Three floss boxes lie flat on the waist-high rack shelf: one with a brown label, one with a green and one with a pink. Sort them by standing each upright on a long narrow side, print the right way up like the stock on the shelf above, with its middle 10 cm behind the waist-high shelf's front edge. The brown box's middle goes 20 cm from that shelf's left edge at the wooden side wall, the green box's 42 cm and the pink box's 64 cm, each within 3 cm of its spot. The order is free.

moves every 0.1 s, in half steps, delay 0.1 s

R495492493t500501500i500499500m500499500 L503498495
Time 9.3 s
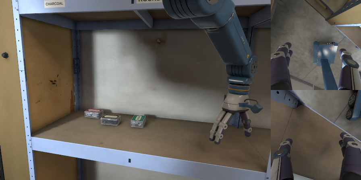C511 R583562389499600500406499466126t500425646i512574647m488574647e530464341 L318521368500600500594500534126t500575645i512426647m488426647e338402311

R494494490498500499500t500512500i500488500m500488500 L502498496
R482502487496502500500
R462514482492504498500t500507500i500499500m500499500
R441526479486504498500t500505501i500497501m500497501
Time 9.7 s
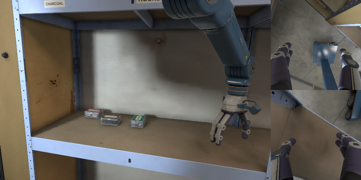C511 R580564387500600496406498467110t500436646i512564647m488564647e530462341 L318521367500600500594500534126t500575645i512426647m488426647e339402311

R422528474480504495500t500500499i500497499m500497499
R404526470477506491500t500500499i500497499m500497499
R391516472479506488500t500500499i500501499m500501499
R387504477484506483500t500510501i500494501m500494501
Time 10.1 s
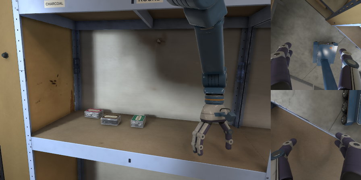C511 R563571384504598483405499470107t500437646i512561647m488561647e530458341 L318521368500600500594500534126t500575645i512426647m488426647e339402311

R388492484490508480500t500500501i500499500m500499500
R390480489497510479500t500505501i500494501m500494501
R394470494504510482500t500496499i500502499m500502499
R397460497510510483500
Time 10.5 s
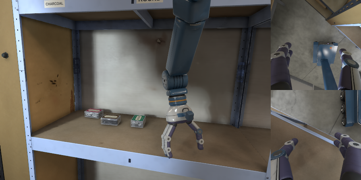C511 R539571384517596478404511475099t500442647i512558647m488558647e529452342 L318521368500600500594500534126t500575645i512426647m488426647e339402311

R401452499516512485500
R407446500519514489500
R411440500521514492500
R415434502524512496500
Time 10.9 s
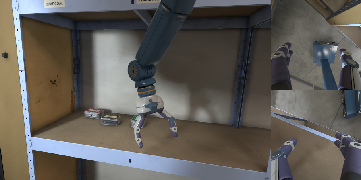C511 R517563388526596489404524486105t500438645i512561646m488561646e528447342 L318521367500600500594500534126t500575645i512426647m488426647e339402311

R419430503528512498500
R423428503529514500500
R427426505529514505500
R429426504528512507500
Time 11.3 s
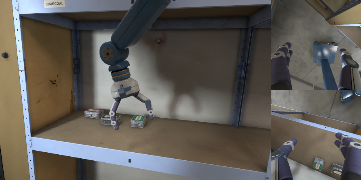C511 R495547392527596510404527503105t500438645i512561646m488561646e526436342 L318521367500600500594500534126t500575645i512426647m488426647e339402311

R433424506528510507500
R432422507529510509500
R434422508530512512500
R433420510531510515500
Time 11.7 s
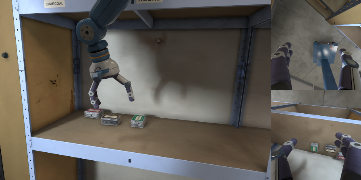C511 R479533396523594526403520514105t500438645i512561646m488561646e519424343 L318521368500600500594500534126t500575645i512426647m488426647e339402311

R435418511531510515500
R434420513528508516500
R436424514527506517500
R443430513525506517500 L500498496
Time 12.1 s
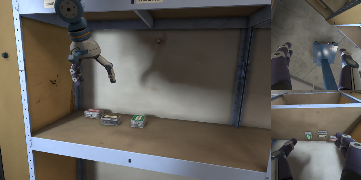C511 R463516400516588545403506523105t500438645i512561646m488561646e501403341 L318521368500600500594500534126t500575645i512426647m488426647e339402311

R460448510518504513500
R478466505512502508500
R490482502
hold
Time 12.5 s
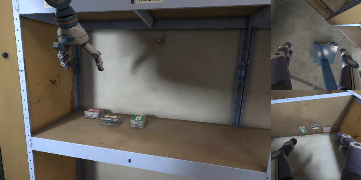C511 R455506402511583555404496526105t500438645i512561646m488561646e485391334 L318521367500600500594500534126t500575645i512426647m488426647e339402310

hold
hold
hold
hold
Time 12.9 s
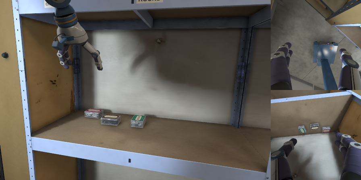C511 R454506402511583555403495526105t500438645i512561646m488561646e483390333 L318521367500600500594500534126t500575645i512426647m488426647e339402310

R507498495
R510496494
hold
hold
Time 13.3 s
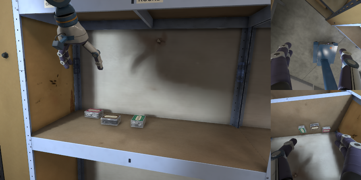C511 R455505402511583555403495526105t500438645i512561646m488561646e485390333 L318521367500600500594500534126t500575645i512426647m488426647e338402310

hold
hold
R504502495 L502500496
R506510496e460516528 L502508496e492542527
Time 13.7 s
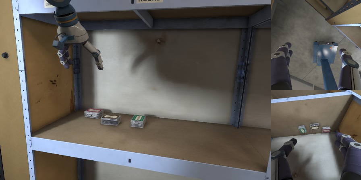C511 R455505402511583555403495526105t500438645i512561646m488561646e485390333 L318521367500600500594500534126t500575645i512426647m488426647e338402310

R506520496e463528527 L502518496e490552526
R506530496e464538525 L502528496e490562526
R504536495502502501500e461544526 L501536498e490570526
R504546495e459550529 L501546498e491578529
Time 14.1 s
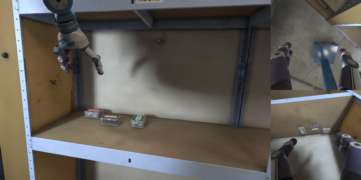C511 R455510402510583555404495526105t500438645i512561646m488561646e485394333 L318526367500600500594500534126t500575645i512426647m488426647e339406311

R506554496e459554536 L501552498e490580531
R506550496e460552532 L502548496e489576528
R506544496e462550528 L502542496e490574526
R504542495e463548527 L500540496e491574524
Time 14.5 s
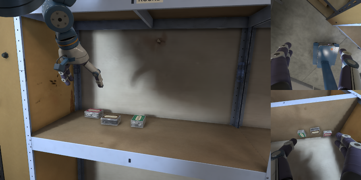C511 R455523402510582556404494526105t500438645i512561646m488561646e484407335 L318538367500600500594500534126t500575645i512426647m488426647e338419311

R504542495e463550527 L500540496e491574524
R504538495e465548523 L501538498e491572524
R506540496e465548523 L501540498e492572525
R506542496e464548525 L502540496e492572525
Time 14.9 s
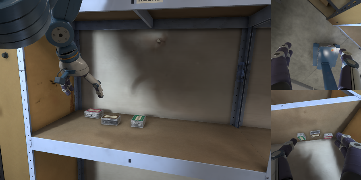C511 R454531402510582556404494526105t500438645i512561646m488561646e484414335 L318546367500600500594500534126t500575645i512426647m488426647e338426312

R506540496e465548523 L502538496e491570523
R504540495e465548523 L502538496e491572523
R504540497e465548523 L501538498e491572524
R504542497e464548525 L501542498e491572524
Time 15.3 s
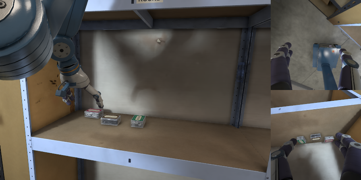C511 R455541402510582556404494526105t500438645i512561646m488561646e484425335 L318557367500600500594500534126t500575645i512426647m488426647e338437311

R504542495e466548524 L502542496e491572524
R504542495e466550524 L502542496e491572524
R506538496e467548522 L502538496e491570523
R506542496e466550524 L500542496e491572524
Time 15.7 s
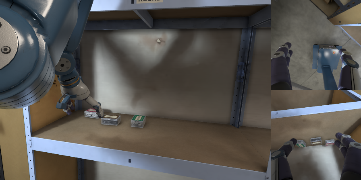C511 R455549402510582556404494526105t500438645i512561646m488561646e484432335 L318565367500600500594500534126t500575645i512426647m488426647e338444312

R504542497e466548524 L499540497e491570523
R504540497e467548522 L501538498e491570523
R504530497e471542515 L501528498e493564519
R504520495e471534515 L502520496e493556519
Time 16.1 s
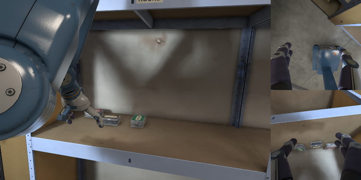C511 R454558402510582556404494526105t500438645i512561646m488561646e483441335 L318574367500600500594500534126t500575645i512426647m488426647e338454312

R504508495500500500500e471520519 L502508496
hold
hold
hold
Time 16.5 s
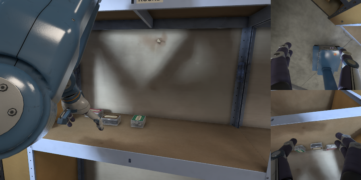C511 R454560402510582556404494526105t500438645i512561646m488561646e484445333 L318576367500600500594500534126t500575645i512426647m488426647e338457311

hold
R505500498
R507502508499502497500
R509504522495502496500
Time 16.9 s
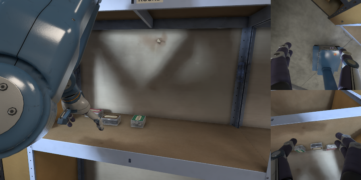C511 R455560403511583555404495527105t500438645i512561646m488561646e483445334 L318576367500600500594500534126t500575645i512426647m488426647e338457311

R511504547493504492500
R515508571492506489500
R517510590491508487500
R518512602491510487500
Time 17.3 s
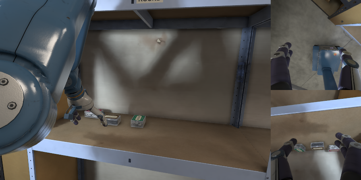C511 R457562415518584550405503530105t500438645i512561646m488561646e478447339 L318576367500600500594500534126t500575645i512426647m488426647e338457311

R517512608491510487500
R519510604490508489500
R520506598488506492500
R524502593488504497500
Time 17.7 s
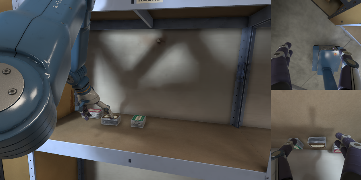C511 R460564439529586541408514535105t500438645i512561646m488561646e467457352 L318576367500600500594500534126t500575645i512426647m488426647e338457311

R532498591488500506500
R537492580490496515500
R542482565493492523500 L502498496
R543478545496490527500
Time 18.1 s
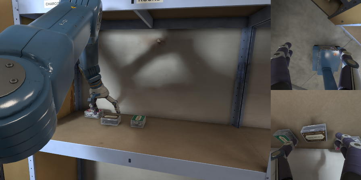C511 R466564458523592533406511533105t500438645i512561646m488561646e466471363 L318576367500600500594500534126t500575645i512426647m488426647e338457311

R534478525500490524500
R522484510501494516500
R511490501
R507496495502500501500
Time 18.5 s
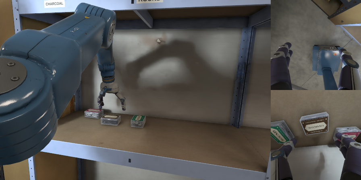C511 R471560465506594533404497528105t500438645i512561646m488561646e474476366 L318576367500600500594500534126t500575645i512426647m488426647e338457311

R503498493
hold
hold
hold
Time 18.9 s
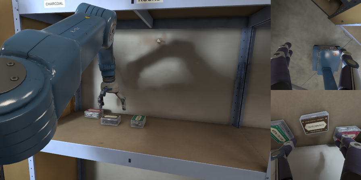C511 R471560465506594533404496527105t500438645i512561646m488561646e475477366 L318576367500600500594500534126t500575645i512426647m488426647e338457311

R502498492
R500498491
hold
R504498491
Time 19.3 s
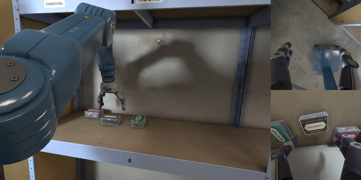C511 R471560465506594533404496527105t500438645i512561646m488561646e474476365 L318576367500600500594500534126t500575645i512426647m488426647e338457311

hold
hold
R503508493t500502500i500498500m500498500
R503518495
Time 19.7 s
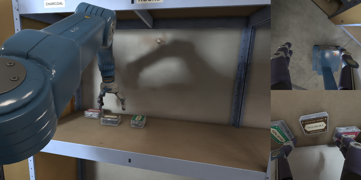C511 R471561465506594533404496528105t500439645i512560646m488560646e474477366 L318576367500600500594500534126t500575645i512426647m488426647e338457311

R504532497
R505542498500500500500
R505544498
R504540500
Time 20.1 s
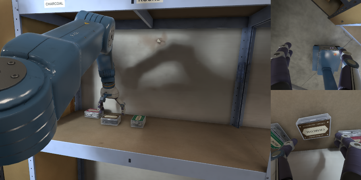C511 R471570466506594533404496527102t500440645i512559646m488559646e473482368 L318576367500600500594500534126t500575645i512426647m488426647e338457311

R504528497
R504516495
R505508494
R504502491
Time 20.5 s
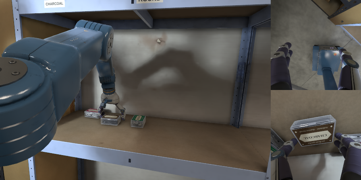C511 R471575467506594533404496527102t500440645i512559646m488559646e472486370 L318576367500600500594500534126t500575645i512426647m488426647e338457311

hold
hold
hold
hold
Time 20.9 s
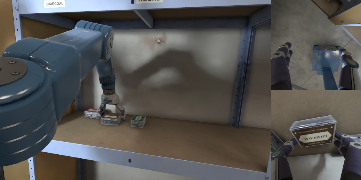C511 R471575467506594533404496527102t500440645i512559646m488559646e472486370 L318576367500600500594500534126t500575645i512426647m488426647e338457311

hold
R506496492
hold
hold
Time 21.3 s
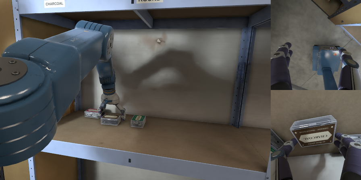C511 R471575467506594533404496527102t500440645i512559646m488559646e473486370 L318576367500600500594500534126t500575645i512426647m488426647e338457311

hold
Rt500505501i500496501
hold
Rt500505501i500496501
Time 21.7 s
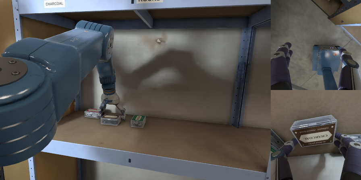C511 R471575467506594533404496527099t500442646i512557647m488559646e473486370 L318576367500600500594500534126t500575645i512426647m488426647e338457311

Rt500505501i500496501
Rt500505501i500496501
Rt500505501i500496501
Rt500505500i500496500
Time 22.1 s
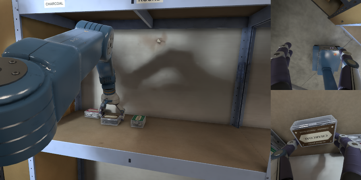C511 R471575467506594533404496527090t500449647i512552648m488559646e473486370 L318576367500600500594500534126t500575645i512426647m488426647e338457311

Rt500505500i500496500
Rt500505500i500496500
Rt500505500
hold
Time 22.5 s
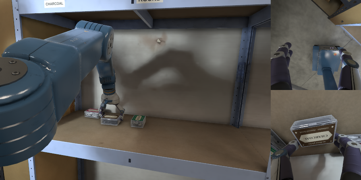C511 R471575467506594533404496527087t500451647i512552648m488559646e473486370 L318576367500600500594500534126t500575645i512426647m488426647e338457311

Rt500505500
Rt500502500
R504494491t500501500i500497500
R503490488
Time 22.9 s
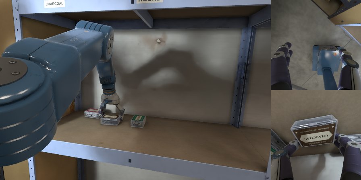C511 R471575467506594533404496527087t500452647i512552648m488559646e473486370 L318576367500600500594500534126t500575645i512426647m488426647e338457311

R502480486
R502468481
R500452476
R494440471500504496500
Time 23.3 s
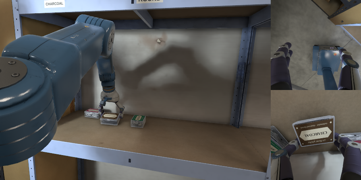C511 R471569465506594533404496527087t500451647i512552648m488559646e474480367 L318576367500600500594500534126t500575645i512426647m488426647e338457311

R471444473503512479500
R449460478507520466500
R438474468516520468500
R439484451523514475500
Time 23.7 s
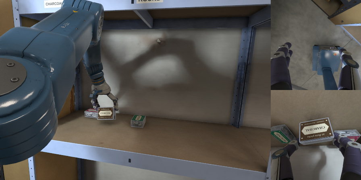C511 R461560460527589537408512538087t500451647i512552648m488559646e463471363 L318576367500600500594500534126t500575645i512426647m488426647e338457311

R453490436525504490500
R462496426523498502500
R465502419521494512500
R468508418517492515500
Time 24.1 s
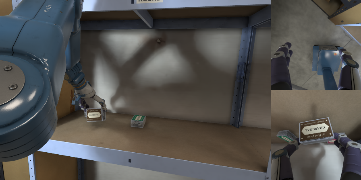C511 R451559446527580553408506539087t500451647i512552648m488559646e457458353 L318576367500600500594500534126t500575645i512426647m488426647e338457311

R474510424513492515500
R480508435508492515500
R487506454504494511500
R494506471501496507500
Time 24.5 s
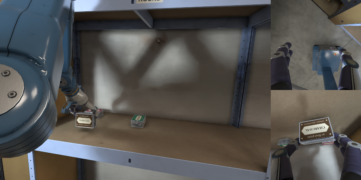C511 R446561433516579560406494533087t500451647i512552648m488559646e458452347 L318576367500600500594500534126t500575645i512426647m488426647e338457311

R499504484
hold
hold
R505502494503502499500
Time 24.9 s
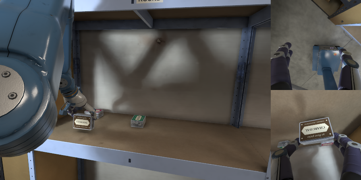C511 R445561432514579560406493532087t500451647i512552648m488559646e459451346 L318576367500600500594500534126t500575645i512426647m488426647e338457311

R508502493505502498500
R509504491509502495500
R506506492514502493500
R502514492515500496500
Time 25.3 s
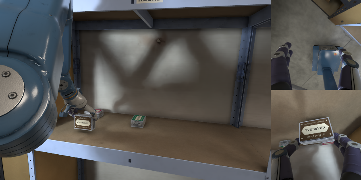C511 R446562431517575563406493533087t500451647i512552648m488559646e458451346 L318576367500600500594500534126t500575645i512426647m488426647e338457311

R499520493513500500500
R501520494508500502500
R502516496
R503510495
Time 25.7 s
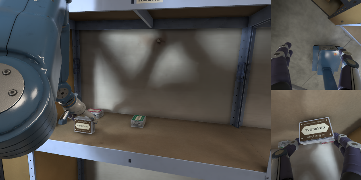C511 R445566431517570569406491532087t500451647i512552648m488559646e454454349 L318576367500600500594500534126t500575645i512426647m488426647e338457311

hold
R502500496
hold
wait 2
Rt500501500i500499500
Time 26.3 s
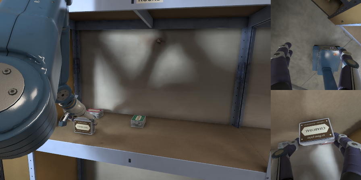C511 R445567431517570569406491532087t500451647i512552648m488559646e454455349 L318576367500600500594500534126t500575645i512426647m488426647e338457311

R503496495t500501500i500500501
R503494495t500498500i500502500m500502500
R501492494t500495500i500504500m500505500
R501484489t500495500i500504500m500504500
R502474487t500492500i500504500m500501500
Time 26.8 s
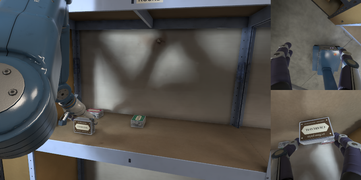C511 R445566431517570569406491532093t500448647i512555648m488562646e454453348 L318576367500600500594500534126t500575645i512426647m488426647e338457311

R501462503499500497500t500493499i500504499m500498500
R500456527500500496500t500494499
R498468561498502495500t500496499
R497484590497504496500
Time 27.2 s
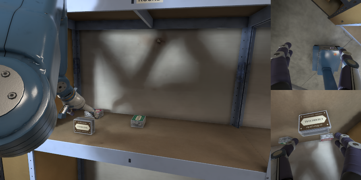C511 R445557435518570569406493533102t500440646i512559647m488561646e454452346 L318576367500600500594500534126t500575645i512426647m488426647e338457311

R495502599
R496508598498502499500
R496512598499502502500
R495514595
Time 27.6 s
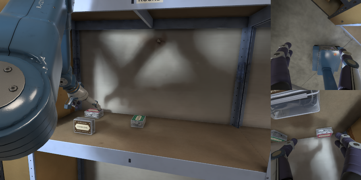C511 R443558454521572567406495535104t500439646i512560647m488561646e453460354 L318576367500600500594500534126t500575645i512426647m488426647e338457311

R495514584504500502500
R496512564
R500506538
R500502518
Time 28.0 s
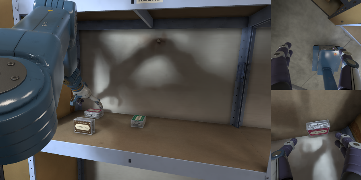C511 R441561475520572567407493535104t500439646i512560647m488561646e450477365 L318576367500600500594500534126t500575645i512426647m488426647e338457311

R503500504504500502500
hold
hold
hold
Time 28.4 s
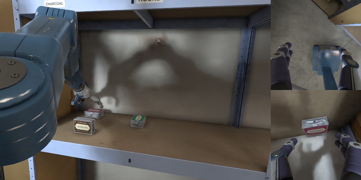C511 R441561477519571568407492535104t500439646i512560647m488561646e450478366 L318576367500600500594500534126t500575645i512426647m488426647e338457311

R504508495501502498500t500503500i500499500m500497501
R504518500t500507500i500496500m500494501
R506532505t500502500i500499500m500498500
R507540508t500504500i500497500m500497500
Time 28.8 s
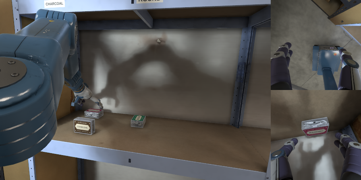C511 R441564479520571567407493536097t500443646i512558647m488557647e449482367 L318576367500600500594500534126t500575645i512426647m488426647e338457311

R509542509t500497500i500501500m500501500
R509536504
R507528499
R506516496
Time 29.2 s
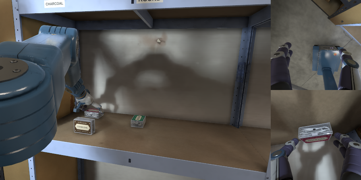C511 R442572482520571567407493536099t500442646i512558647m488558647e449490370 L318576367500600500594500534126t500575645i512426647m488426647e338457311

R506508492
hold
hold
hold
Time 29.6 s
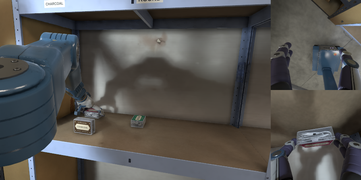C511 R442575483520571567407492536100t500441646i512558647m488558647e449493371 L318576367500600500594500534126t500575645i512426647m488426647e338457311

Rt500507501i500494501
R505498489
Rt500507501i500494501
Rt500507501i500494501
Rt500507501i500494501
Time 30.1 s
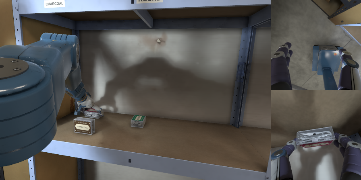C511 R442575483520571567407492536090t500448647i512552648m488558647e449493371 L318576367500600500594500534126t500575645i512426647m488426647e338457311

Rt500507501i500494501
Rt500507500
Rt500507500i500494500
hold
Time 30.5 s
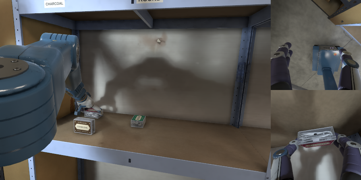C511 R442575483520571567407492536085t500452648i512552648m488558647e449493371 L318576367500600500594500534126t500575645i512426647m488426647e338457311

R504496487t500507500
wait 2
R506492487
R505488489
R503478488
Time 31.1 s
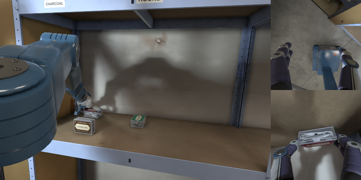C511 R442574483520571568407492536085t500453648i512553648m488558647e449493371 L318576367500600500594500534126t500575645i512426647m488426647e338457311

R506466483500504500500
R516454466500512500500
R529450448497520501500
R542458427496532500500
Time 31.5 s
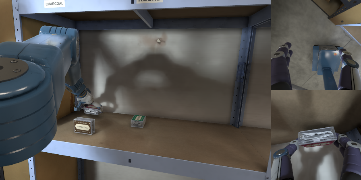C511 R443569481522571566408492539085t500453648i512553648m488558647e449487369 L318576367500600500594500534126t500575645i512426647m488426647e338457311

R555472409493540501500
R558488401496542500500
R559496400496544500500
R558502401498544499500
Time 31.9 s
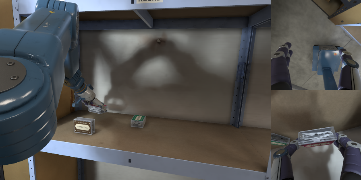C511 R455563462539574555423493564085t500453648i512553648m488558647e453470362 L318576367500600500594500534126t500575645i512426647m488426647e338457311

R558506401498542499500
R560510402499542497500
R559512404502542496500
R560516402503544495500
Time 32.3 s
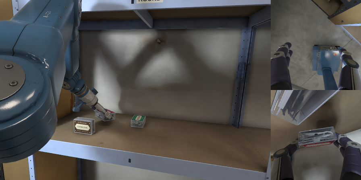C511 R467565442554574540446493584085t500453648i512553648m488558647e457464358 L318576367500600500594500534126t500575645i512426647m488426647e338457311

R559518404503542495500
R553518417503536495500
R548516428503532495500
R534510447503524495500
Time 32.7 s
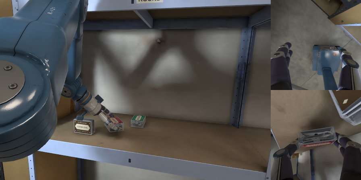C511 R477568425564572527468492595085t500453648i512553648m488558647e460462357 L318576367500600500594500534126t500575645i512426647m488426647e338457311

R523504466502516496500
R510500483
hold
hold
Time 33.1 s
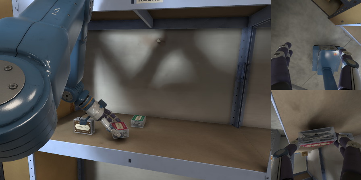C511 R482570417569570520480492598085t500453648i512553648m488558647e463462357 L318576367500600500594500534126t500575645i512426647m488426647e338457311

hold
R504506495
R507514495499502497500
R507520495
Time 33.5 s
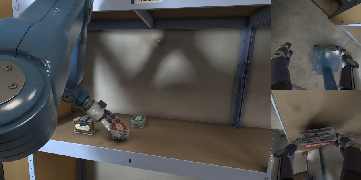C511 R483571417569569519480492598085t500453648i512553648m488558647e463464358 L318576367500600500594500534126t500575645i512426647m488426647e338457311

R504522495
R504518495
R504508495
hold
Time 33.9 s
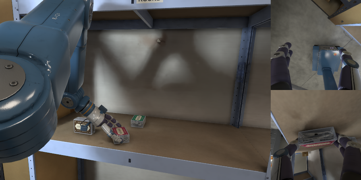C511 R483575417570569519481492598085t500453648i512553648m488558647e462466360 L318576367500600500594500534126t500575645i512426647m488426647e338457311

hold
Rt500503500i500496500
R502498496t500499500i500499500
R502496496t500497500i500502500m500502500
R500492496t500495500i500504500m500505500
R496480494m500502500
R491468496498502499500t500493500m500499500
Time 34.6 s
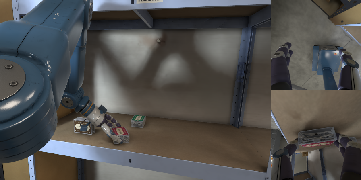C511 R483575417570569519481493598090t500451648i512555648m488560647e462466360 L318576367500600500594500534126t500575645i512426647m488426647e338457311

R488456501492504503500t500492499m500499500
R487450509480508508500t500492498i500502499
R494460522468512516500i500503499
R505478531458514522500t500497499
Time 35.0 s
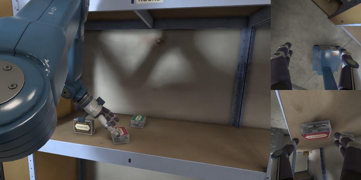C511 R479565418567573509485502599101t500441647i512558647m488560647e462463358 L318576367500600500594500534126t500575645i512426647m488426647e338457311

R513490533458512529500t500498499
R517496530459510534500
R522496519466506539500
R525496512472504544500
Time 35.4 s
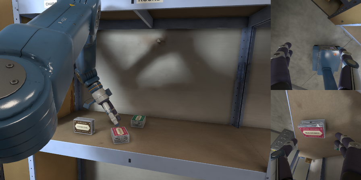C511 R481564424552584482490527596104t500439646i512560647m488560647e466471363 L318576367500600500594500534126t500575645i512426647m488426647e338457311

R527496504484502548500
R529496499490502553500
R528494491497500554500
R527496486502500552500
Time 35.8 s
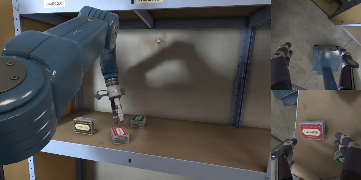C511 R485564427514593467478535591104t500439645i512560647m488560647e482480366 L318576367500600500594500534126t500575645i512426647m488426647e338457311

R527496480508500553500
R528498478512500550500
R528500474513500551500
R525500472514500549500
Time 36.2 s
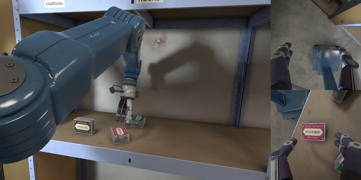C511 R489564425482594472467521592104t500439645i512560647m488560647e495480361 L318576367500600500594500534126t500575645i512426647m488426647e338457311

R523500471514500544500
R519500474513500537500
R515500478509502527500
R508498484504502515500
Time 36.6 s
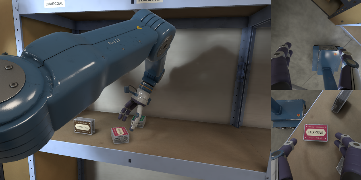C511 R493564421451585481463499593104t500439645i512560647m488560647e511484354 L318576367500600500594500534126t500575645i512426647m488426647e338457311

R504496487502502505500
hold
R503496490
hold
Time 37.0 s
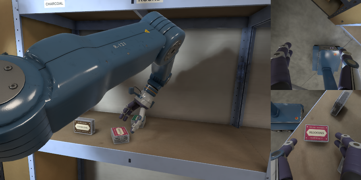C511 R493565420445582484464494593104t500439645i512560647m488560647e514486352 L318576367500600500594500534126t500575645i512426647m488426647e338457311

R500498491t500501500m500501500
R498506490t500505501i500498500m500498500
R494516488500500500500t500502500
R493526488t500503500m500499500
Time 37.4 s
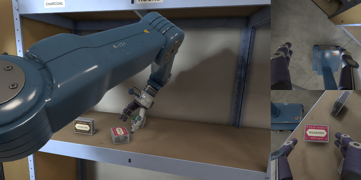C511 R493566420445582484464494593103t500440646i512560647m488560647e514486352 L318576367500600500594500534126t500575645i512426647m488426647e338457311

R490534489t500504500i500498500m500498500
R491532487t500499500i500499500m500499500
R494522488t500497500i500501500
R498514490i500501500
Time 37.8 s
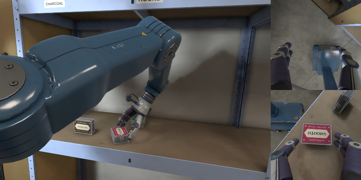C511 R491573419445582484463494593097t500443646i512558647m488558647e513488354 L318576367500600500594500534126t500575645i512426647m488426647e338457311

R500504491
hold
R503496490
hold
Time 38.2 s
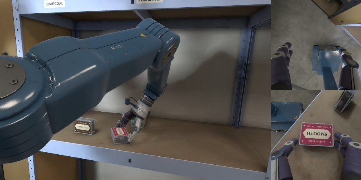C511 R490575419445582484464494593101t500440646i512558647m488558647e513489354 L318576367500600500594500534126t500575645i512426647m488426647e338457311

hold
Rt500504501m500496501
Rt500505501
Rt500505501m500496501
Rt500505501m500496501
Rt500505501m500496501
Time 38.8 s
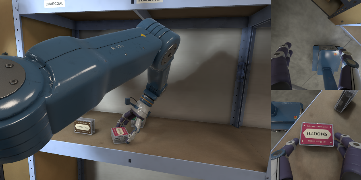C511 R490575419445582484464494593094t500445647i512558647m488554648e513489354 L318576367500600500594500534126t500575645i512426647m488426647e338457311

Rt500505501m500496501
Rt500505501m500496501
Rt500505501m500496501
Rt500505500m500496500
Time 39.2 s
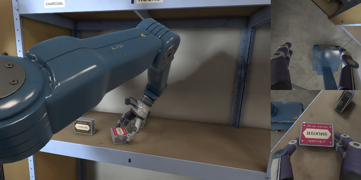C511 R490575419445582484464494593087t500451648i512558647m488551649e513489354 L318576367500600500594500534126t500575645i512426647m488426647e338457311

Rt500505500
hold
Rt500505500
Rt500502500
R502492492t500501500m500497500
R500488491
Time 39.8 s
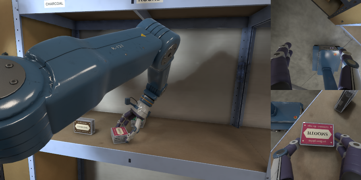C511 R490575419445582484464494593086t500451648i512558647m488552649e513489354 L318576367500600500594500534126t500575645i512426647m488426647e338457311

R496478489
R493466488
R487448485501500498500
R492436480501494498500
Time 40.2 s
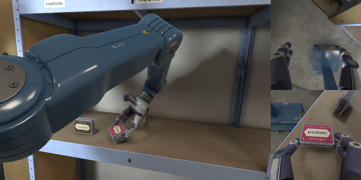C511 R487569419445582484463494593087t500451648i512558647m488552649e514485351 L318576367500600500594500534126t500575645i512426647m488426647e338457311

R528440474507478495500
R567454470512464488500
R592472469513456486500
R604484468513452486500
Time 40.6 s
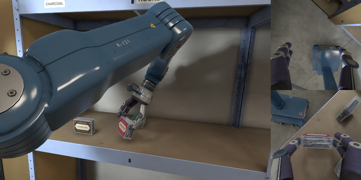C511 R496560415453586480446490584087t500451648i512558647m488552649e517483347 L318576367500600500594500534126t500575645i512426647m488426647e338457311

R606492469513452486500
R606496469511454485500
R606498469511454485500
R606500469511454487500
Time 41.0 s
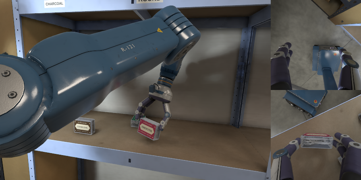C511 R519559411470592475420489559087t500451648i512558647m488552649e521485345 L318576367500600500594500534126t500575645i512426647m488426647e338457311

R606502469511454487500
R604502468511454487500
R592502471508460488500
R575502474507468490500
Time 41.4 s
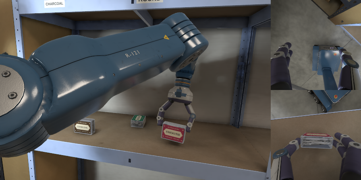C511 R543561407487596476403493525087t500451648i512558647m488552649e525490343 L318576367500600500594500534126t500575645i512426647m488426647e338457311

R553500477506476492500
R531498482503486495500
R514496485500494496500
R502496486501498498500
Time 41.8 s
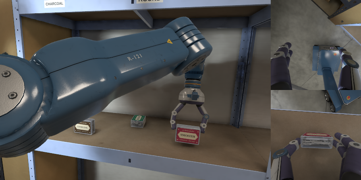C511 R552562405493597477401496513087t500451648i512558647m488552649e526491342 L318576367500600500594500534126t500575645i512426647m488426647e338457311

hold
hold
hold
hold
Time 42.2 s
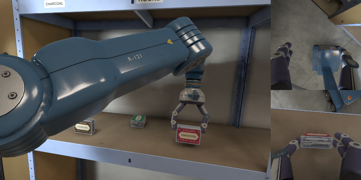C511 R552562405493597477401496512087t500451648i512558647m488552649e526491342 L318576367500600500594500534126t500575645i512426647m488426647e338457311

hold
R496496485
hold
hold
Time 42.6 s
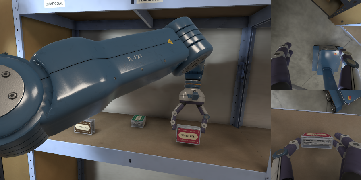C511 R552562405494597477401496512087t500451648i512558647m488552649e526491341 L318576367500600500594500534126t500575645i512426647m488426647e338457311

R500502487499502497500
R501508485
R500514487501502498500
R500516487501502498500
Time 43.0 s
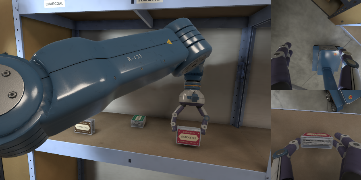C511 R552564405495597477401498513087t500451648i512558647m488552649e526492342 L318576367500600500594500534126t500575645i512426647m488426647e338457311

R499512484
R498504486
R498498486
hold
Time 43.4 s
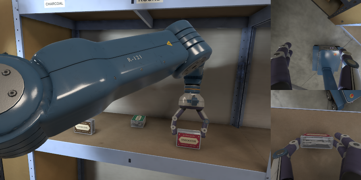C511 R552566405495597477401498514087t500451648i512558647m488552648e526493342 L318576367500600500594500534126t500575645i512426647m488426647e338457311

hold
R497496488m500498500
R497494488t500501500m500499500
R498492486t500499500i500501500m500501500
R498488486t500496500i500504500m500503500
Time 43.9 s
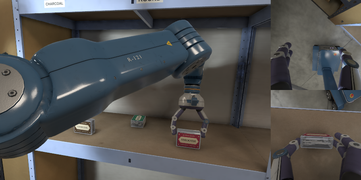C511 R552566405495597477401498514087t500451648i512558647m488552648e526493342 L318576367500600500594500534126t500575645i512426647m488426647e338457311

R499476488t500495500i500505500m500505500
R496462494t500493500i500501500
R481454513504502495500t500492499m500504499
R460456537511502492500t500493499i500499500m500503499
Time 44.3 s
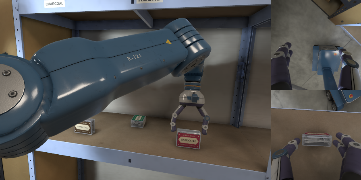C511 R552561407495597478401498514097t500445648i512562647m488557648e524490343 L318576367500600500594500534126t500575645i512426647m488426647e338457311

R441470554516502494500t500495498m500503499
R429484566520504496500m500503499
R424496570522504495500t500498499
R422504571524504496500
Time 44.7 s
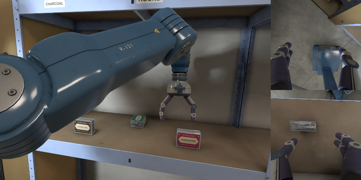C511 R539556422500599489401502516105t500439646i512561647m488560647e516484349 L318576367500600500594500534126t500575645i512426647m488426647e338457311

R422508571525504499500
R422510571525504499500
R420510570526504497500
R421510569526504497500
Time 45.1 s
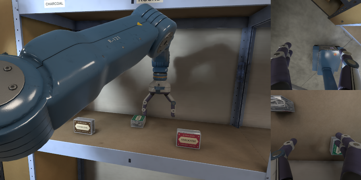C511 R522558440502600507402501518106t500438646i512561647m488561647e505481356 L318576367500600500594500534126t500575645i512426647m488426647e338457311

R430508559524502496500
R438506550521502497500
R456502532516502499500
R475500515512502499500
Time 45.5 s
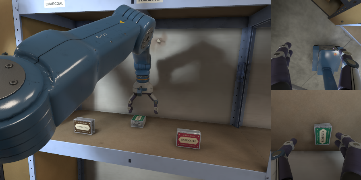C511 R508560453505598520402501520106t500438646i512561647m488561647e497480360 L318576367500600500594500534126t500575645i512426647m488426647e338457311

R491498500
hold
R503496490
hold
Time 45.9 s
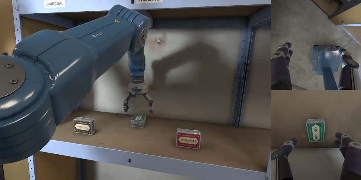C511 R504561456506597525402500520106t500438646i512561647m488561647e495479361 L318576367500600500594500534126t500575645i512426647m488426647e338457311

R503500490t500507500i500495500m500495500
R504506491t500513500i500489500m500489500
R505516494i500489500m500489500
R506530496i500490500m500490500
R506542496500500500500t500503500i500496500m500496500
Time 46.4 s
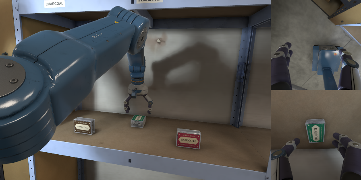C511 R505563457506597525402500520084t500449646i512551647m488551647e495482362 L318576367500600500594500534126t500575645i512426647m488426647e338457311

R504544495t500501500i500501500m500501500
R504536495t500498500i500497500m500497500
R503528493t500500499i500497500m500497500
R503518490t500501500i500499500m500498500
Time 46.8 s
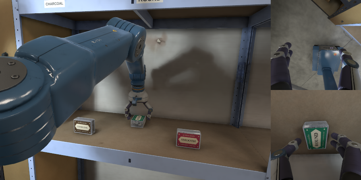C511 R505573458505597525402500520081t500450646i512548647m488548647e493487365 L318576367500600500594500534126t500575645i512426647m488426647e338457311

R503506490t500509500i500495500m500495500
R503502490t500502500i500499500m500498500
Rt500506500i500495500m500495500
Rt500498500i500501500m500502500
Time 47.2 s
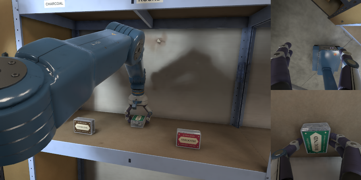C511 R505575459505597525402500520072t500455646i512544647m488544647e493488365 L318576367500600500594500534126t500575645i512426647m488426647e338457311

hold
hold
hold
Rt500504500i500496500m500495500
Rm500495500
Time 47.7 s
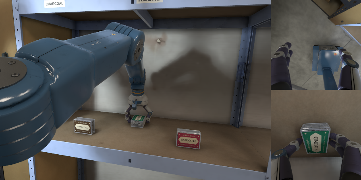C511 R505575459505597525402500520075t500453646i512545647m488546647e493488365 L318576367500600500594500534126t500575645i512426647m488426647e338457311

Rt500504500i500496500
Rt500504500i500495500m500495500
Rt500504500i500495500m500495500
Rt500505500i500495500m500495500
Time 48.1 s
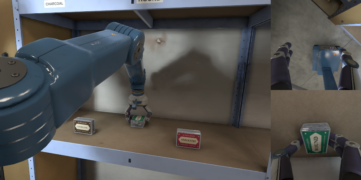C511 R505575459505597525402500520065t500458646i512540647m488540647e493488365 L318576367500600500594500534126t500575645i512426647m488426647e338457311

Rt500505500i500495500m500495500
Rt500500499i500499500m500499500
Rt500505499i500496499m500496499
Rt500511498i500492498m500492498
Rt500515497i500490498m500490498
R504492491t500514498
R504486491t500515498i500490499m500490499
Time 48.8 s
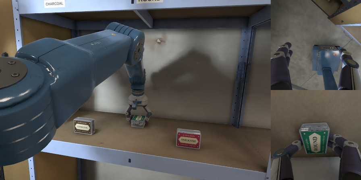C511 R505575459505597525402500520057t500462645i512536646m488536646e493488366 L318576367500600500594500534126t500575645i512426647m488426647e338457311

R503476488
R501466483500498500500
R492458465500486500500
R481458447500470500500
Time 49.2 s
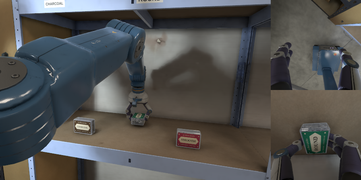C511 R505570458504597525401500517057t500462645i512536647m488536647e495483362 L318576367500600500594500534126t500575645i512426647m488426647e338457311

R473472427498458499500
R467490416498450499500
R463506411497446501500
R464512412497448501500
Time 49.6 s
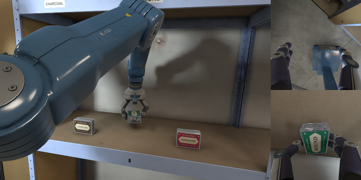C511 R498566446497597526401500489057t500462645i512536647m488536647e505475353 L318576367500600500594500534126t500575645i512426647m488426647e338457311

R466514417499452502500
R475510428499460502500
R482508445500472500500
R491504463498484499500
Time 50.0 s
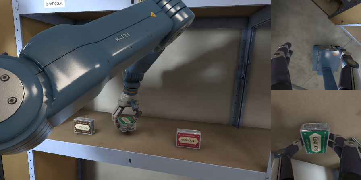C511 R489569430487596523412500452057t500462645i512536647m488536647e519477342 L318576367500600500594500534126t500575645i512426647m488426647e338457311

R499500475497492501500
hold
hold
hold
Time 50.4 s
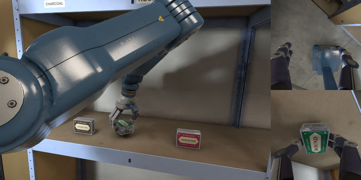C511 R488570428486596522415499447057t500462645i512536647m488536647e520478341 L318576367500600500594500534126t500575645i512426647m488426647e338457311

hold
hold
R506496487
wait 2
R506496487
hold
R506498487
R503504488
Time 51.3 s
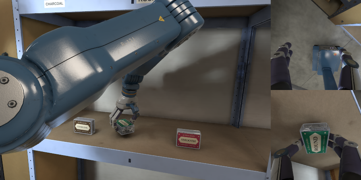C511 R488570428485596522415499448057t500462645i512536647m488536647e520478341 L318576367500600500594500534126t500575645i512426647m488426647e338457311

R503510488499502497500
R503518488t500513498i500488498m500488498
R502522487
R504514487
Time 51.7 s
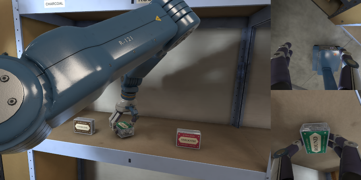C511 R488574428487597522414500448057t500462645i512536647m488536647e518478343 L318576367500600500594500534126t500575645i512426647m488426647e338457311

R506506487
hold
hold
hold
Rt500507499i500494499m500494499
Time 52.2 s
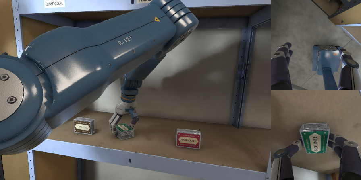C511 R488575428487597522414500448057t500462645i512536647m488536646e518479344 L318576367500600500594500534126t500575645i512426647m488426647e338457311

R504496487t500499500i500500501m500500501
R504492487t500498500i500502500m500502500
R506488487t500496500i500504500m500504500
R507478486t500491500i500511500m500511500
R508464484t500480500i500521500m500521500
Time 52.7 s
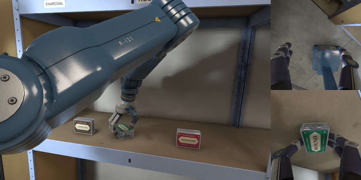C511 R488574427487597522414500448064t500458645i512539647m488539647e519479343 L318576367500600500594500534126t500575645i512426647m488426647e338457311

R510450483495510502500i500519500m500519500
R512442484489524504500t500488499
R513454486483536507500t500495500i500505499
R513474491479546508500
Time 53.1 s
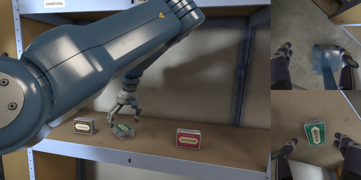C511 R489564427487597519409496459102t500440645i512559647m488559647e520476340 L318576367500600500594500534126t500575645i512426647m488426647e338457311

R513488495476550508500
R511494496477550507500
R511498496477550507500
R511500496477550507500
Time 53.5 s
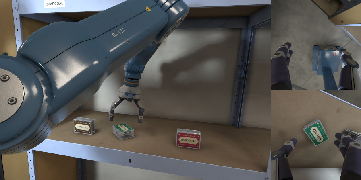C511 R491562427486599505401486501105t500438646i512560647m488560647e512473346 L318576367500600500594500534126t500575645i512426647m488426647e338457311

R510502498477550507500
R509502500477548507500
R509500500478548505500
R509500500476548504500
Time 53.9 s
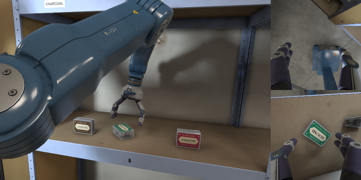C511 R492563428481598495407484534105t500438646i512560647m488560647e507474351 L318576367500600500594500534126t500575645i512426647m488426647e338457311

R509502500476550504500
R506502501476548504500
R506502501479544503500
R505502498481536502500
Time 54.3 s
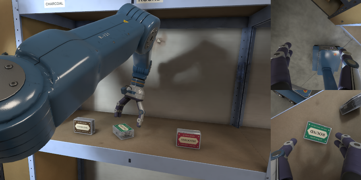C511 R493564430475596485426491567105t500438646i512560647m488560647e501480358 L318576367500600500594500534126t500575645i512426647m488426647e338457311

R505500494487526500500
R504498491493516501500
R503496490497508501500
hold
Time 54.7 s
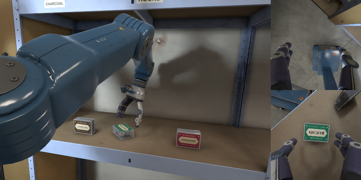C511 R493564431471594482439497579105t500438646i512560647m488560647e498484362 L318576367500600500594500534126t500575645i512426647m488426647e338457311

hold
R503508490500504500500t500504500i500498500m500499500
R501518489t500507500i500496500m500497500
R500530487500506500500t500503500i500498500m500499500
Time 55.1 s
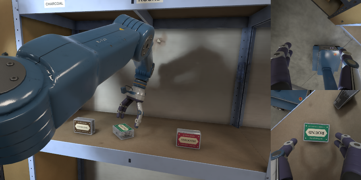C511 R493566431471594482440497580102t500440646i512559646m488559647e498485362 L318576367500600500594500534126t500575645i512426647m488426647e338457311

R495536487503506499500t500504501i500497501m500497501
R497534488t500497500i500501500m500500499
R499524488i500501500m500501500
R501514489t500497499
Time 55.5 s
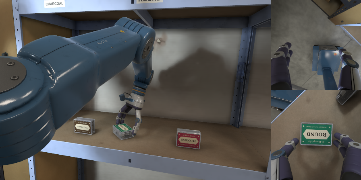C511 R492574430470594484442496581099t500441646i512558647m488558647e499487362 L318576367500600500594500534126t500575645i512426647m488426647e338457311

R501506489m500501500
hold
hold
hold
hold
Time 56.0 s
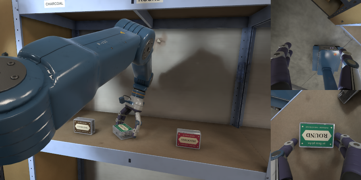C511 R491575430470594484442496581101t500440645i512558647m488559647e499487362 L318576367500600500594500534126t500575645i512426647m488426647e338457311

Rt500505501m500496501
hold
Rt500505501m500496501
Rt500505501m500496501
Rt500505501m500496501
Rt500505501m500496501
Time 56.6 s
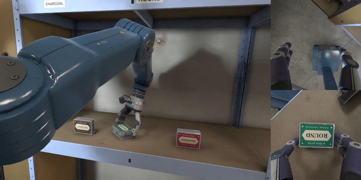C511 R491575430470594484442496581093t500446647i512558647m488554648e499487362 L318576367500600500594500534126t500575645i512426647m488426647e338457311

Rt500505501m500496501
Rt500505500m500496500
Rt500505500m500496500
Rt500505500
hold
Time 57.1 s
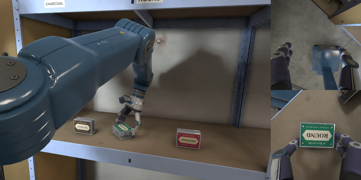C511 R491575430470594484442496581086t500452647i512558647m488552649e499487362 L318576367500600500594500534126t500575645i512426647m488426647e338457311

hold
R502492492t500501500m500497500
R500488491
R495476487
R493462483500500500500
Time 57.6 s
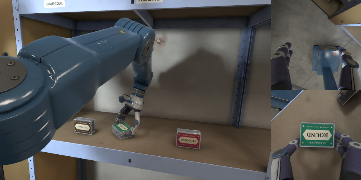C511 R491573430470594484442496581087t500451647i512558647m488552648e499485361 L318576367500600500594500534126t500575645i512426647m488426647e338457311

R489442477503496499500
R490432469507488499500t500501500m500498500
R504444464513472495500
R521468461520460492500
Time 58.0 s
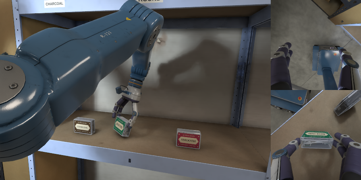C511 R489562425473595486433492574087t500451647i512558647m488552648e505476354 L318576367500600500594500534126t500575645i512426647m488426647e338457311

R528486465521452488500
R529494467520450485500
R525498470518452482500
R525500472517452479500
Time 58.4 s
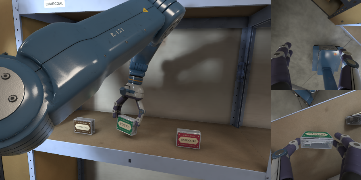C511 R494561420487599495410490543087t500451647i512558647m488552648e514473344 L318576367500600500594500534126t500575645i512426647m488426647e338457311

R525502474514456480500
R522504477512462484500
R518504482508472488500
R512502484505484494500
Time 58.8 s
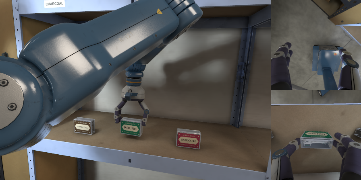C511 R498562418499600502401498517087t500451647i512558647m488552648e519474340 L318576367500600500594500534126t500575645i512426647m488426647e338457311

R509498486502494496500
hold
hold
hold
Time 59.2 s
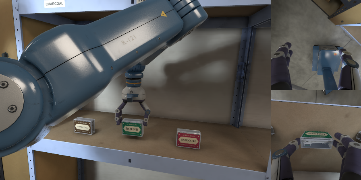C511 R498562418501600504401500512087t500451647i512558647m488552648e521475338 L318576367500600500594500534126t500575645i512426647m488426647e338457311

R505504489494502504500
R505510489490502506500
R504516491491500505500
R505520489
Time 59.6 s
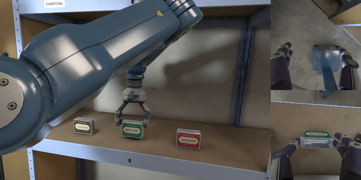C511 R499564418498600499401498513087t500451647i512558647m488552648e519475340 L318576367500600500594500534126t500575645i512426647m488426647e338457311

R505514489499502502500
R505506489
hold
hold
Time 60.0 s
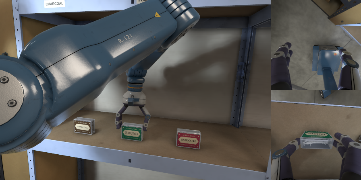C511 R498567417497600498401497513087t500451647i512558647m488552648e518476342 L318576367500600500594500534126t500575645i512426647m488426647e338457311

hold
Rt500501500m500499500
R505496489t500501500m500501500
R505494489t500498500i500502500m500502500
R505490489t500495500i500505500m500504500
R507478490t500485500i500511500m500511500
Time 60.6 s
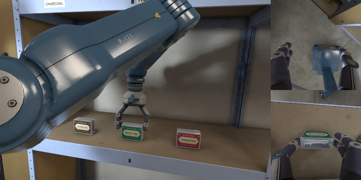C511 R499567417497600498401497513089t500450647i512559647m488554648e518476342 L318576367500600500594500534126t500575645i512426647m488426647e338457311

R504466487498500499500t500484499i500510500m500513499
R498458468491500500500t500487499i500506500m500511499
R493458441479500503500t500491498i500501500m500506499
R487476416469500505500t500494499m500503499
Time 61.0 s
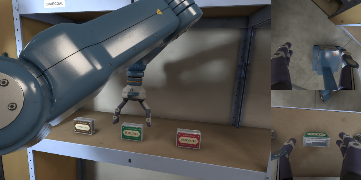C511 R497559412497600491401498513119t500432647i512570647m488568648e519474339 L318576367500600500594500534126t500575645i512426647m488426647e338457311

R482496398462500506500t500497499m500502499
R484510399462500506500
R486512409464500505500
R493508435474500503500
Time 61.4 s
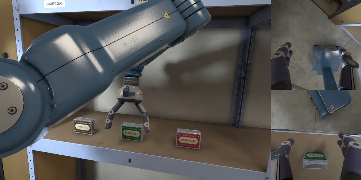C511 R493560394493594467401497513123t500429646i512569647m488569647e523477337 L318576367500600500594500534126t500575645i512426647m488426647e338457311

R497504454483500503500
R502502472
hold
hold
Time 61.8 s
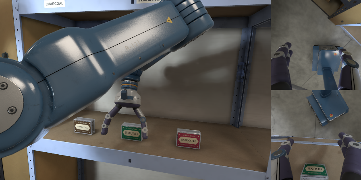C511 R492561389492591460401497513123t500429646i512569647m488569647e524479337 L318576367500600500594500534126t500575645i512426647m488426647e338457311

R507496490498500499500
hold
hold
hold
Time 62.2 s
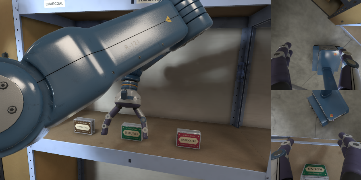C511 R492561389493591460401498512123t500429646i512569647m488569647e523478337 L318576367500600500594500534126t500575645i512426647m488426647e338457311

R505496489
hold
hold
hold
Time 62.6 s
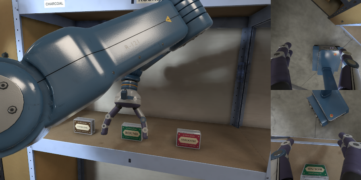C511 R492561389493591460401498513123t500429646i512569647m488569647e523478337 L318576367500600500594500534126t500575645i512426647m488426647e338457311

hold
hold
hold
hold
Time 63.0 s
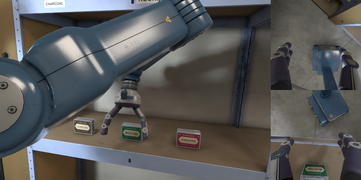C511 R492561389493591460401498512123t500429646i512569647m488569647e523478337 L318576367500600500594500534126t500575645i512426647m488426647e338457311

done
